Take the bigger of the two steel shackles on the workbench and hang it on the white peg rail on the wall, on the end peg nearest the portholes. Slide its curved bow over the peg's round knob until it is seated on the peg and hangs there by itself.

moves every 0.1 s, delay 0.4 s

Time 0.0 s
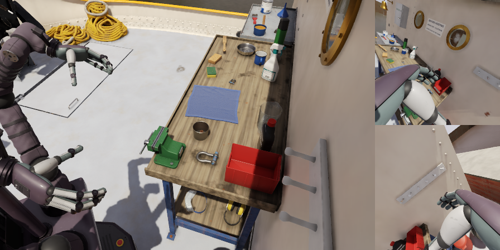C547 R439631334573540556553518417114t515476637i521609641m504609641r487610636l472611618e338675282 L417631432555552434424499435114t515524637i521391641m504391641r487390636l472389618e303673455

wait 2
Ri501500500r500488501l500497502
Ri502500500m501500500r501451491l498472508
Ri502500500m502500500r502429464l501433494
Ri502500500m502500500r504440438l505425460
Rr502471451l507454439
Rr502494476l504487456
Rr501499492l502502480
R501500500t500501500i500499500m500499500r500501494l501502494
R506502502499499500500t500511502i500488500m500488500r500501495
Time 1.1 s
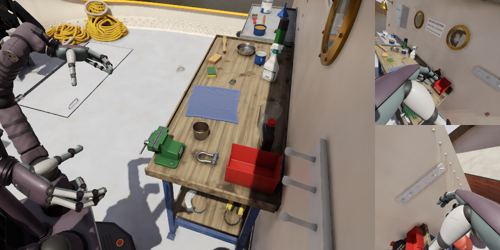C547 R439631334573540556553518417114t515475637i524609641m506609641r490533587l475533597e338675282 L417631432555552434424499435114t515524637i521391641m504391641r487390636l472389618e303673455

R516504506497498499500t500513502
R524507510494494499500t500515502i500489500m500488500
R529509513491491498500t500507503i499500500m500499500
R530510514488488497500t500513504i499494500m500493499r500500497l500500497
R529510515485486496500t500502499i500496500m500495500r499500500l500499500
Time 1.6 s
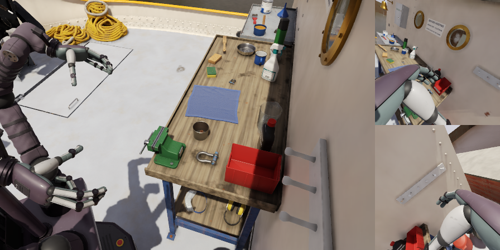C547 R439631334572541556554517418107t515480638i524602641m506603641r491532571l478532563e339675282 L416631432555552434424499436114t515524637i521391641m504391641r487390636l472389618e303673455

R528510515484485496500r500500501
R527511516483485496500t500499499i500495500m500494500r500500501l500500501
R526512517483485496500t500520501i499485499m500487498r500501497l500501497
R526513518484485496500t500504500i500497500m500497500r500500499l500501499e522496494
R526513519484484496500t500494498i501505500m500506501r500500501l500500501
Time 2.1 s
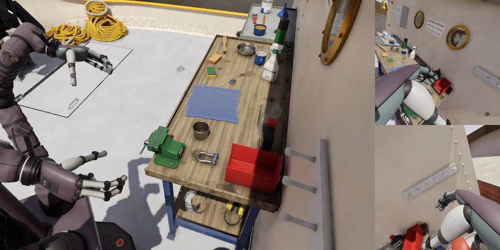C547 R452635340565548559567501426081t515496642i523593641m506592640r491532569l478531562e346672280 L417631432555552434424499435114t515524637i521391641m504391641r487390636l472389618e303673455

R527514520484484496500i501509500
R527516522484485496500
R527517523484485495500
R526517524484485495500t500499500
R526518525484485496500
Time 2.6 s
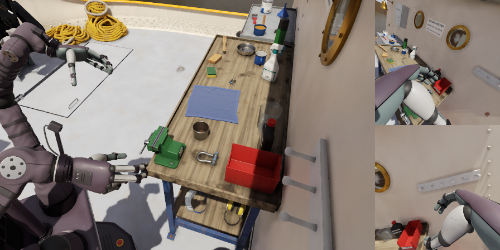C547 R463642348553561559582480447077t515497640i524589641m506589641r491532570l478532562e356670278 L417631432555552434424499435114t515524637i521391641m504391641r487390636l472389618e303673455

R526519527484485496500
R526521528483485496500
R526522529483484496500
R525523530484484496500
R525524530484485496500
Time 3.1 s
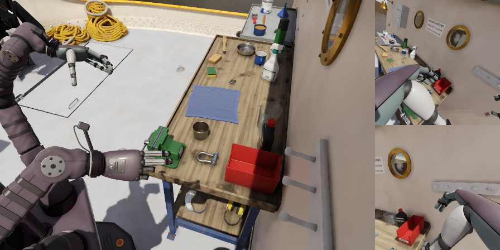C547 R475650358544573553590465474084t515493640i524591640m506591641r491532570l478532563e367666281 L417631432555552434424499435114t515524637i521391641m504391641r487390636l472389618e303673455

R525525531484485496500
R525527533484485496500
R525528534484484496500
R524529536484484496500
R524531536484485496500
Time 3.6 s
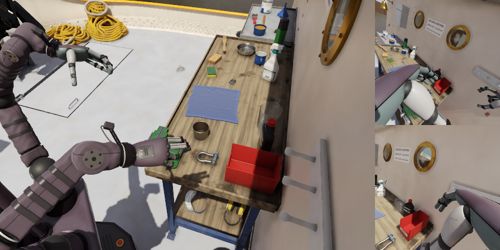C547 R486661370536583542590457507084t515493640i524591640m506591641r491532570l478532563e379662288 L417631432555552434424499435114t515524637i521391641m504391641r487390636l472389618e303673455

R524532538484485496500 L500499499
R524534538484485495500
R523536539484484495500
R522538540484485496500
R522539541484485496500
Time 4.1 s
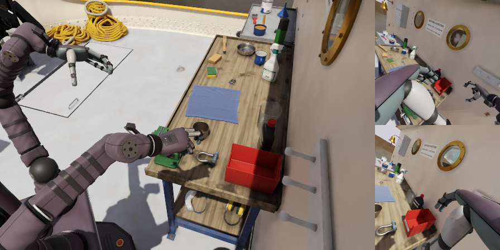C547 R498675385532591527582459539084t515493640i524591640m506591641r491532570l478532563e393659300 L417631432555552434424499435114t515524637i521391641m504391641r487390636l472389618e303673455

R522541542484485496500
R521543543484484496500
R520545543484485496500
R519546543484485496500
R518548542484485495500
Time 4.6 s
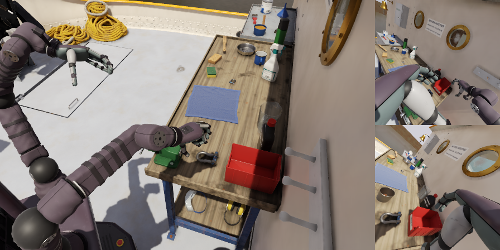C547 R509692403533594511567469567084t515493640i524591640m506591641r491532570l478532563e408660317 L417631432555552434424499435114t515524637i521391641m504391641r487390636l472389618e303673455

R517549541486486496500
R515551540487488496500
R513552538490490497500
R511553537492491497500
R510555534494494498500
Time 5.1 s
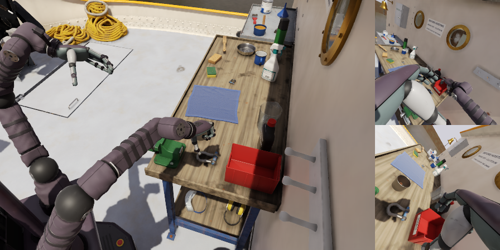C547 R518713421537593495548486587084t515493640i524591640m506591641r491532570l478532563e424669336 L417631432555552434424499435114t515524637i521391641m504391641r487390636l472389618e303673455

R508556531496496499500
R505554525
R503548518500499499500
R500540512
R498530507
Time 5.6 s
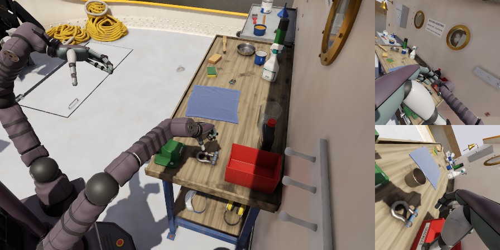C547 R525737438541590487535498594084t515493640i524591640m506591641r491532570l478532563e434681353 L417631432555552434424499435114t515524637i521391641m504391641r487390636l472389618e303673455

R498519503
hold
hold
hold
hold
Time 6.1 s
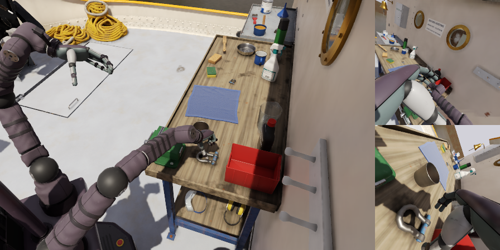C547 R526756445542590486534499594084t515493640i524591640m506591641r491532570l478532563e435687360 L417631432555552434424499435114t515524637i521391641m504391641r487390636l472389618e303673455

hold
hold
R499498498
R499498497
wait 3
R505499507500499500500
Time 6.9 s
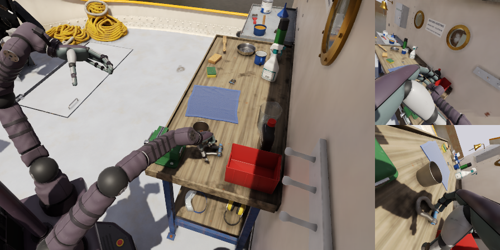C547 R526757445542590487534498594084t515493640i524591640m506591641r491532570l478532563e435687360 L417631432555552434424499436114t515524637i521391641m504391641r487390636l472389618e303673455

R511500516500497500500
R517502525500495500500
R520504527500494500500
R516507522500494500500
R511509513500494500500
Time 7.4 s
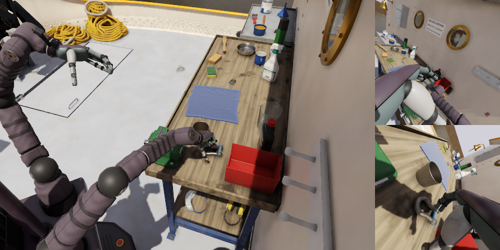C547 R527757448542590487532498595084t515493640i524591640m506591641r491532570l478532563e437690361 L417631432555552434424499435114t515524637i521391641m504391641r487390636l472389618e303673455

R505511505
R502513501
R500518500
R500521499i500499500
R499520499t500506500i500496500m500497499r500500499l500500499
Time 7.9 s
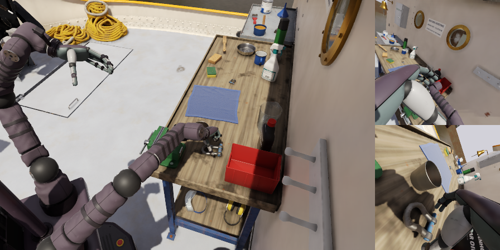C547 R534761456543590490524499597084t515493640i524591640m506591641r491532570l478532563e443704368 L417631432555552434424499435114t515524637i521391641m504391641r487390636l472389618e303673455

R499521497t500514501i499492500m501494500r500500496l500500497
R500520496t501527500i499486499m501488500 L501500499
Rt502539495i498479497m500479496r500500496l500500497
Rt502536494i499480497m500481496r500501496l500501497
Rt502534493i499477497m500480496l500501497
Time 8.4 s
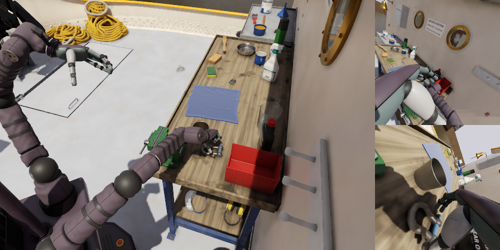C547 R534768457543590492524498597074t515498640i524587640m506588639r491533569l478532561e444705368 L417631432555552434424499435114t515524637i521391641m504391641r487390636l472389618e303673455

Rr500501497l500501497
Rt501534492i499478496m500480495r500501497l500501497
Rr500501497l500501497
hold
Rr500501497l499501498
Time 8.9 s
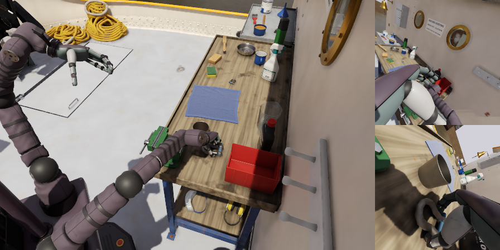C547 R534770457543590492524498597057t516509640i523581640m506581639r491534563l478533557e444706368 L417631432555552434424499436114t515524637i521391641m504391641r487390636l472389618e303673455

hold
R499498498e501498500 L499496498e500496500
R499492498r500501499l500501499e501492500 L499489498e500490500
R499483498e501483500 L499481498e500481500
R499472498e500476500 L499473498e501475499
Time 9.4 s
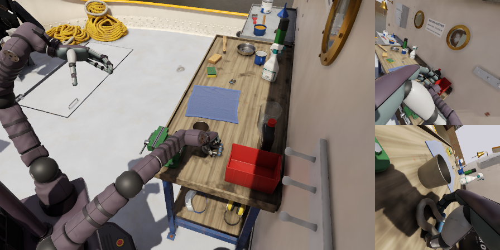C547 R534770457543590492524497597056t516509640i523580640m506581639r491535558l477534553e444706368 L417631432555552434424499436114t515524637i521391641m504391641r487390636l472389618e303673455

R498464498t501527492i498479495m499477494e499472500 L499467497e504471498
R499465499t500512497i499486498m500488500e499473500 L499468498e504471498
R499467499t500505499i500489499m500492501e499474500 L500470498e503472499
R499471499t499506499i500491499m500494500e500475501 L499473498e501473500
R499472499t498503499i500496500m500495500e500475500 L499474498e500474500
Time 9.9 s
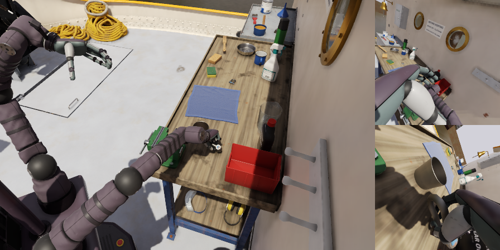C547 R534762457543590491524499597010t517537635i522564637m506562635r491536557l477535552e444698368 L417623432555552434424499435114t515524637i521391641m504391641r487390636l472389618e304665455

R499472499t497503499i500496500e500475500 L499474498e500474500
R500475498t498477504i501514503m500513503r500497509l500497507e500475500 L499474498e500474500
R500475498t499475504i501515503m500515503e500475501 L500474498e500474500
R499507499t500480503e501497502 L499508498e490499504
Rr500499506l500499505e501513501 L499517498e496513502
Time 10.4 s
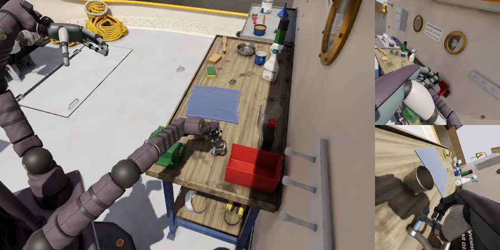C547 R534749457543590491524499597000t516539635i523554638m506554637r491536557l477535552e444686368 L417610432555552434424499436114t515524637i521391641m504391641r487390636l472389618e304653454

Re500524500 Le504520498
hold
hold
R504499498500498498500t500490500i500511500m500511500
R509503498500496497500t500479500i500523500m500522500
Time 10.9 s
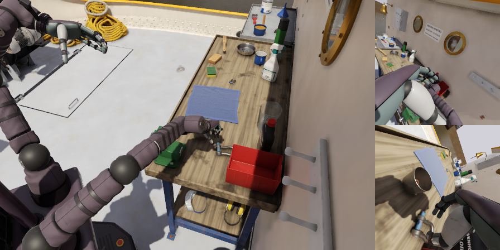C547 R534749457543590490524499597040t515514640i524569641m506569640r491532569l477532562e444685368 L417610432555552434424499435114t515524637i521391641m504391640r487390636l472389618e303652455

R518510497500493495500t500480500
R523515497500491494500
R525517497500490493500
R523516497500490494500
R517513497501492495500
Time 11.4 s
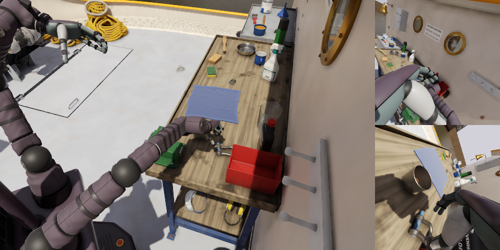C547 R537750457546588492520498598077t515496640i524589641m506588641r491532570l477532562e446689368 L417610432555552434424499435114t515524637i521391641m504391640r487390636l472389618e304652454

R511509497501495496500
R505505498
R501501498500499499500
hold
hold
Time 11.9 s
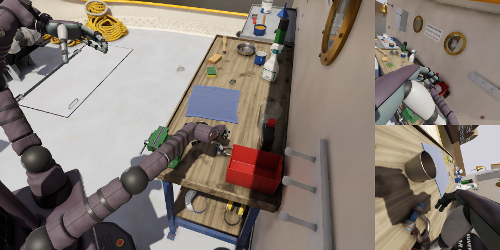C547 R547757456554584499506497600084t515492640i524592641m506591640r491532570l477532562e450700368 L417610432555552434424499435114t515524637i521391641m504391640r487390636l472389618e304652454

hold
R502505499
R504512499500500501500
R504522498
R502526498500500502500t500499500
R500524498500500501500t500506501i500497500m500496500r500500499
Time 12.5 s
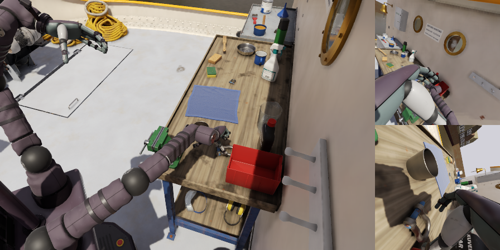C547 R548757456555584499505497600084t515492640i524592641m506591640r491532570l477532562e451701368 L417610432555552434424499436114t515524637i521391641m504391640r487390636l472389618e304652454

R499518499t500502500i500498500m500499500r500499500
R499511499t500509501i500495500m500495500r500500499l500500499
Rt500499499i500499500m500501500r500500501l500500501
Ri500501500
Rt500501499i500501500m500494500
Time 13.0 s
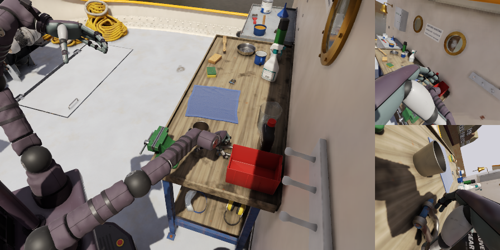C547 R549768456553585499506498600079t515495640i524590641m506589640r491532570l477532562e451708370 L417610432555552434424499435114t515524637i521391641m504391640r487390636l472389618e304652454

Rt500511500m500488500
Rm500488500
Rt500511500m500488500
Rt500503500i500497500m500497499r500500499l500500499
Rt501519499i499488499m500490497r500500497l500501497
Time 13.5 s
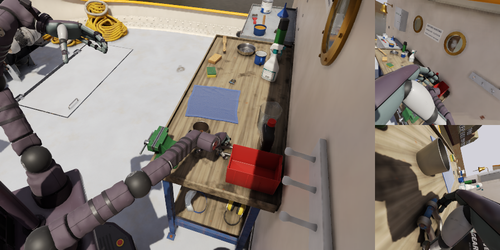C547 R549769456553585499506498600071t515500640i524589641m506582640r491532570l477532563e451709370 L417610432555552434424499436114t515524637i521391641m504391640r487390636l472389618e304652454

Rt502535495i499481498m500484494r500500496
Rt502540493i499482497m500481493r500500496l500501497
Rt502542491i499482497m500478493r500501496l500501497
Ri499484498r500501496l500501497
Rm499477493r500501497l500501497
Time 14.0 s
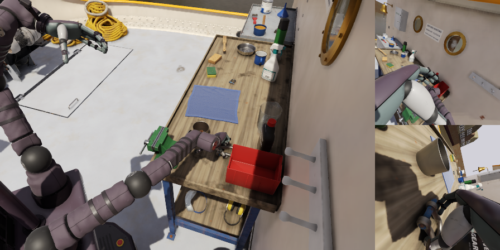C547 R549769456553585499506498600062t515504640i523584640m506578640r491532568l477532561e451709370 L417610432555552434424499436114t515524637i521391641m504391640r487390636l472389618e304652454

Rt503542491r500501497l500501497
Rr500501497l500501497
hold
Rt503532495i499489499m500482495r500501498
Rt501511500i500496500m500494499r500500501
Rt500499500i500501500m500501500l500500501
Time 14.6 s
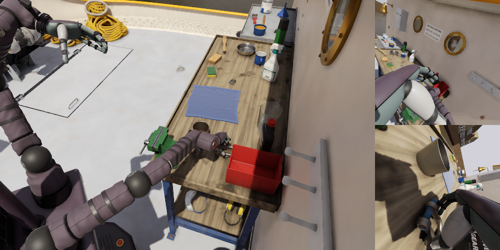C547 R549769456553585499506498600060t514505640i524581639m506579640r491534561l477535555e451709370 L417610432555552434424499436114t515524637i521391641m504391640r487390636l472389618e304652454

Rt500497500i500503500m500503500
Rt500496500i500505500m500505500
Rm500504500
Rt500497500i500502500m500502500r500499501l500499501
Rt501499500i500498501r500499504l500498504
Ri500497501r500498506l500498505
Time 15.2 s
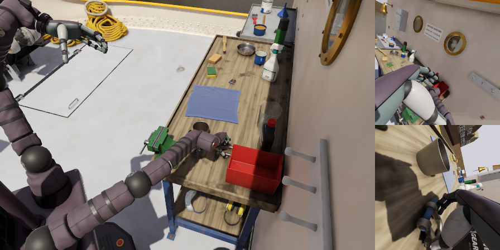C547 R549769456553585499506498600067t514501640i524585639m506582640r491534561l477535555e451709370 L417610432555552434424499436114t515524637i521391641m504391640r487390636l472389618e304652454

R499501499t501501499r500499506l500498505
R499502499t501505500i500495501m500494501r500499505l501499504
Rt500511500i500500501m500488501
R499501498t500510500m500488500
Rt500505500i500496500m500498499
Rt501520499i499487498m500491496r500501497l499501498
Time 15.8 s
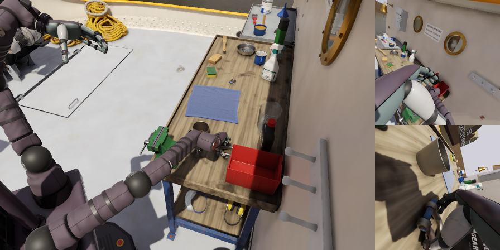C547 R549769456553585499506498600069t515499640i524584640m506583640r491532568l477532561e451709370 L417610432555552434424499436114t515524637i521391641m504391640r487390636l472389618e304652454

Rt502536495i499480496m500483493r500500496l500500497
Rt502540493i499480496m500481493r500500496l500500497
R499501498t503543492i499482497m499478494r500501496l500501497
Rr500501496l500501497
Rm499478494l500501497
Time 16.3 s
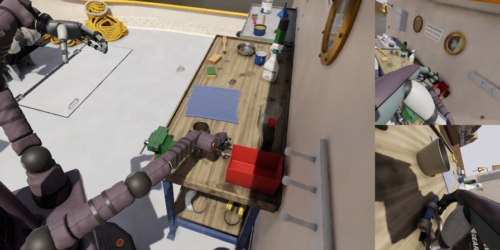C547 R549770456553585499506497600060t514503640i523578640m506578640r491533567l478532561e451709370 L417610432555552434424499436114t515524637i521391641m504391640r487390636l472389618e304652454

Rt504543491r500501497l500501497
hold
R499500498t505542491r500501497l500501497
R499496498
R498490498r500501498l499501498
R497480499
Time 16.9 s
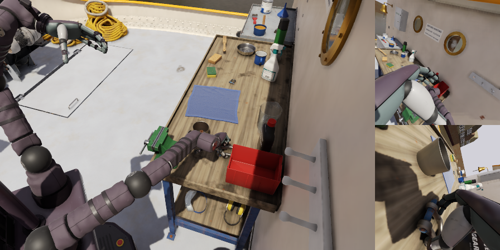C547 R549770456553585499506497600059t514504640i523577639m506579640r491534561l478534555e451709370 L417610432555552434424499436114t515524637i521391641m504391640r487390636l472389618e304652454

R496470501r500502499l499501499
R493463502
R489461503
R488465503
R488472502
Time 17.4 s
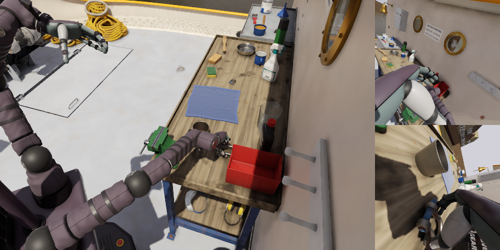C547 R548765456553585499506498600059t516504640i524577640m506578640r491536558l477535552e451706369 L417610432555552434424499436114t515524637i521391641m504391640r487390636l472389618e304652454

R491483501
R495491500
hold
Rt501542491
hold
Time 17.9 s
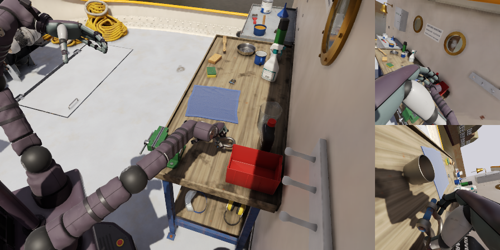C547 R544752458553585499505498600059t516504640i524577640m506578640r491537558l477536552e449697368 L417610432555552434424499436114t515524637i521391641m504391640r487390636l472389618e304652454

hold
Re498501504
Re494499509
Re491498512
Re491499514
Re491501514
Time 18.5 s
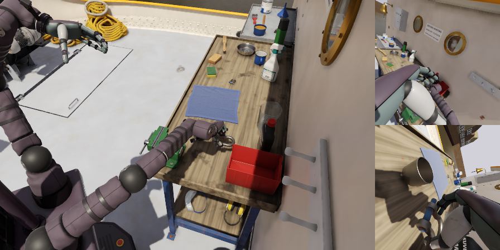C547 R544751458553585499506498600059t516504640i524577640m506578640r491537558l477536552e449697368 L417610432555552434424499436114t515524637i521391641m504391640r487390636l472389618e304652454

Re491503514
Re491504514
Re492506513
R497490499
R496479499
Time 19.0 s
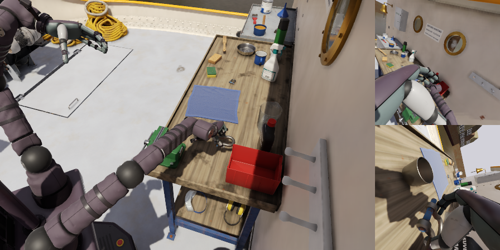C547 R544751458553585499506498600059t516504640i524577640m506578640r491537558l477536552e445696374 L417610432555552434424499436114t515524637i521391641m504391640r487390636l472389618e304652454

R494464497500500499500
R492454494499500497500
R489446490498501492500
R487441485498502486500
R486440478497503482500
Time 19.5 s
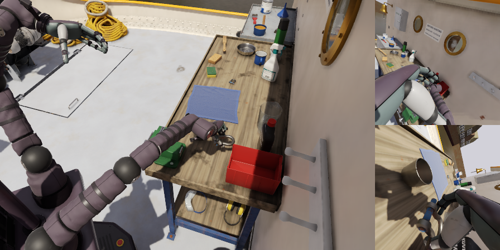C547 R543748458553585499505498600059t516504640i524577640m506578640r491537558l477536552e442694377 L417610432555552434424499436114t515524637i521391641m504391640r487390636l472389618e304653454

R486442471496503479500e450440493
R488446465496504478500
R489448460496504478500
R491450456496504478500
R492452454496503478500
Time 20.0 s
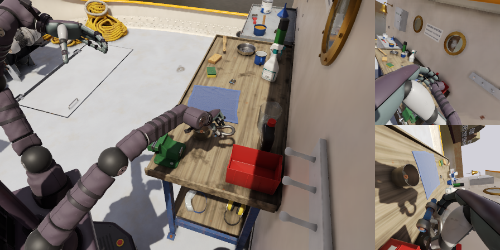C547 R539723453567574495507500600059t516504640i524577640m506578640r491537558l477536552e428670372 L417610432555552434424499436114t515524637i521391641m504391640r487390636l472389618e304653454

R493454452496504478500
R494456450495504478500
R496458448495504477500
R498459446495504477500
R500462445495504477500
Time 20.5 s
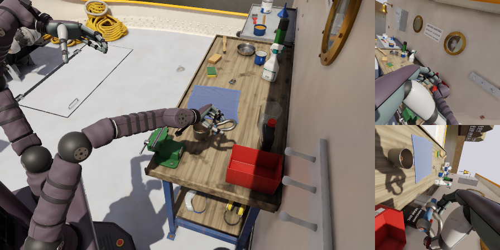C547 R536700435588547487513503599059t516504640i524577640m506578640r491537558l477536552e403655374 L417610432555552434423499436114t515524637i521391641m504391640r487390636l472389618e304652454

R501463444495504477500
R504466444495504477500
R506468444496504477500
R509471445496504477500
R511473446496504477500
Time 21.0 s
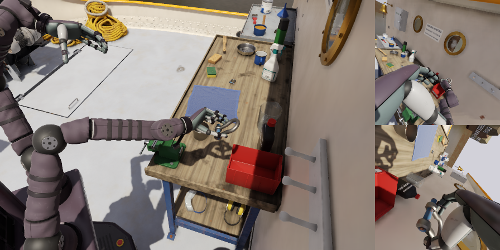C547 R535681411597513480519504598059t516504640i524577640m506578640r491537558l477536552e386656381 L417610432555552434424499436114t515524637i521391641m504391640r487390636l472389618e304652454

R514475448495504477500t500541491
R517477450496504477500
R520479454496504477500
R522481458496504477500
R526483463496503480500
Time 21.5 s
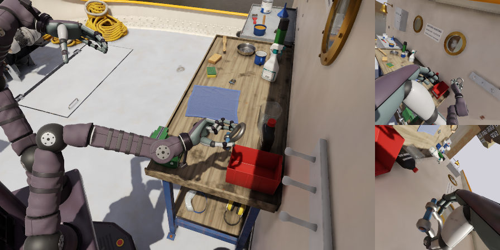C547 R538666387594478475526503597059t516504640i524577639m506578640r491537558l477536552e390664388 L417610432555552434424499436114t515524637i521391641m504391640r487390636l472389618e304652454

R529485467497502484500
R528487474498501489500
R524490482499501494500
R515493490
hold
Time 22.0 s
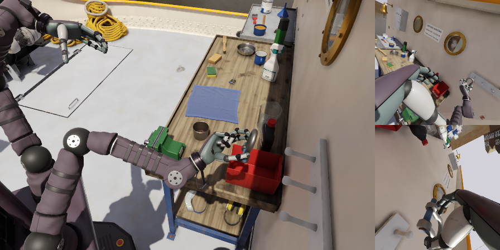C547 R547655368580447473532500595059t515504640i524577639m506579640r491537558l477536552e410674389 L417610432555552434424499435114t515524637i521391641m504391640r487390636l472389618e304652454

R501498498
hold
hold
R506500496501500499500
R513502493t502541491i499483498m499478495
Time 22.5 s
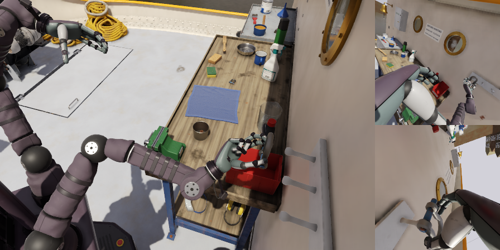C547 R555652362576441473533500594059t514504640i524577639m506579640r491537558l477536552e418676386 L417610432555552434424499435114t515524637i521391641m504391640r487390636l472389618e304652454

R520503491501500498500
R524504490501500498500
R526503490501500498500
R527503489
R526502489
R525502489
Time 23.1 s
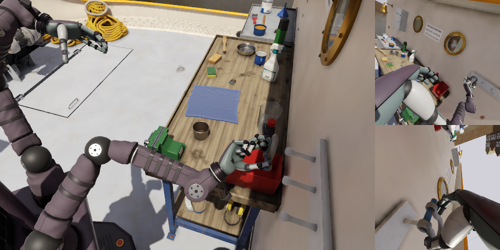C547 R560653360575440473533498594059t514504640i524577640m506579640r491537558l477536552e425678384 L417610432555552434424499435114t515524637i521391641m504391640r487390636l472389618e304652454

R522504491
R519506492
R513508494
R508508495t503541491i498483497m499478494
R503505497
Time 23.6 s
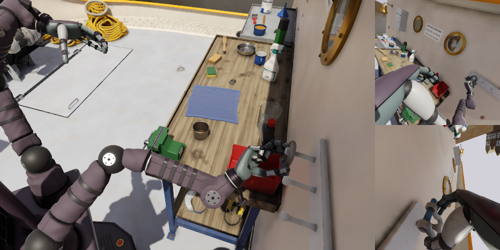C547 R572655356574439472533497594059t514504640i524577640m506579640r491537558l477536552e436683377 L417610432555552434424499435114t515524637i521391641m504391640r487390636l472389618e304652454

R500501499
hold
hold
R499500499t502522498i499491499m500489498
Rt501500500i500499500m500499500
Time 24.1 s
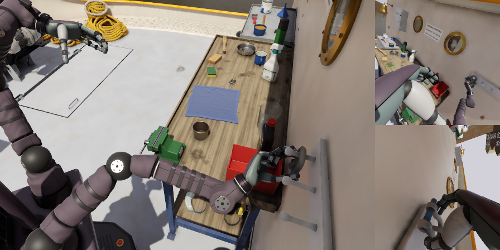C547 R577658354574439472533497594059t515504640i524577640m506579640r491537558l477536552e439686374 L417610432555552434424499435114t515524637i521391641m504391640r487390636l472389618e304652454

Rt500498500i500502500m500502500
R499499498t500496500i500504500m500504500
Rt500492499i500510500m500510500r500498503l500499502
Ri500509500m500509500r500497507l501497506
Rt501497499i500505500m500504500r500496508l501497507
Rt501501500r500499507l501498507
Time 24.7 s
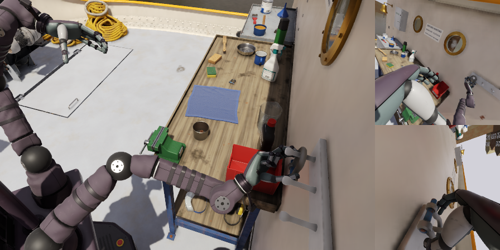C547 R577659354574439472533497594065t514500640i524580640m506581641r491537558l477536552e439686375 L417610432555552434424499436114t515524637i521391641m504391640r487390636l472389618e304652454

R495499500t500495500i500506500m500505500r500499505
R490499502t500494500m500506500l500499503
R481499505r500499502
R472500507l500500501
R461501508r500500501
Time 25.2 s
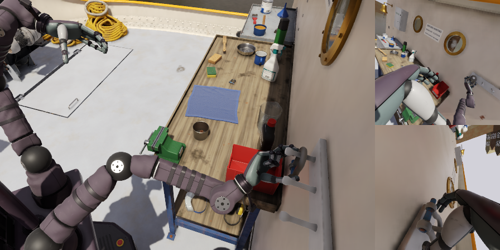C547 R576659354574439472533497594080t515494640i524589640m507589641r491533568l478532561e439686375 L417610432555552434424499436114t515524637i521391641m504391640r487390636l472389618e304652454

R452502509
R446504509
R444505507
R446506505
R452506502
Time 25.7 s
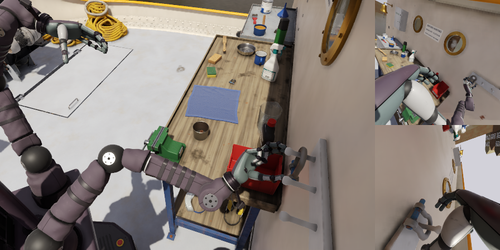C547 R563659358575439473532497595090t515489639i524594640m507594641r491532570l478532562e428681383 L417610432555552434424499436114t515524637i521391641m504391640r487390636l472389618e304652454

R462506501
R472505500
R482503499
R490501498
R496500498
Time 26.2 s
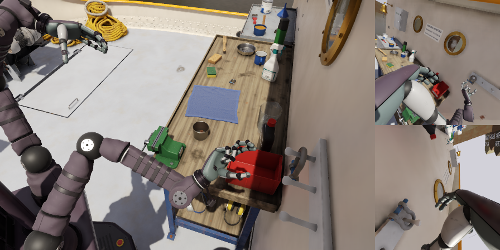C547 R541662361575439473532497595090t515489639i524594640m507594641r491532570l478532562e410677391 L417610432555552434424499436114t515524637i521391641m504391640r487390636l472389618e304652454

hold
hold
hold
hold
hold
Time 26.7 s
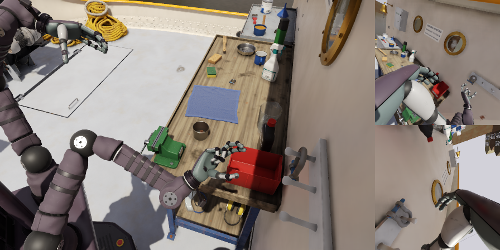C547 R536663361574439472533497594090t515489639i524594640m507594641r491532570l478532562e406676393 L417610432555552434424499436114t515524637i521391641m504391640r487390636l472389618e304652454

hold
hold
hold
hold
hold
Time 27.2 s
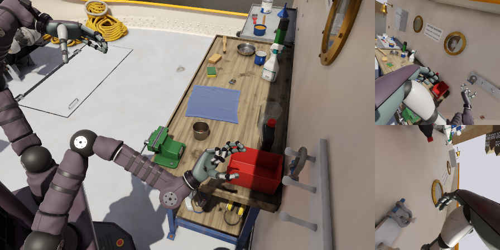C547 R536663361574439472533497594090t515489639i524594640m507594641r491532570l478532562e407676393 L417610432555552434424499436114t515524637i521391641m504391640r487390636l472389618e304652454

hold
hold
hold
hold
hold
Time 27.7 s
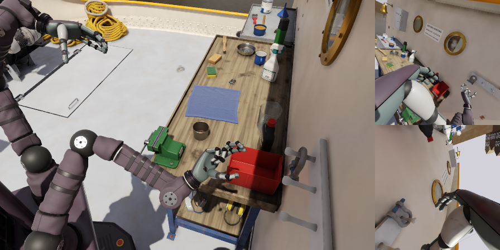C547 R536663361574439472533497594090t515489639i524594640m507594641r491532570l478532562e407676393 L417610432555552434424499436114t515524637i521391641m504391640r487390636l472389618e304652454

done
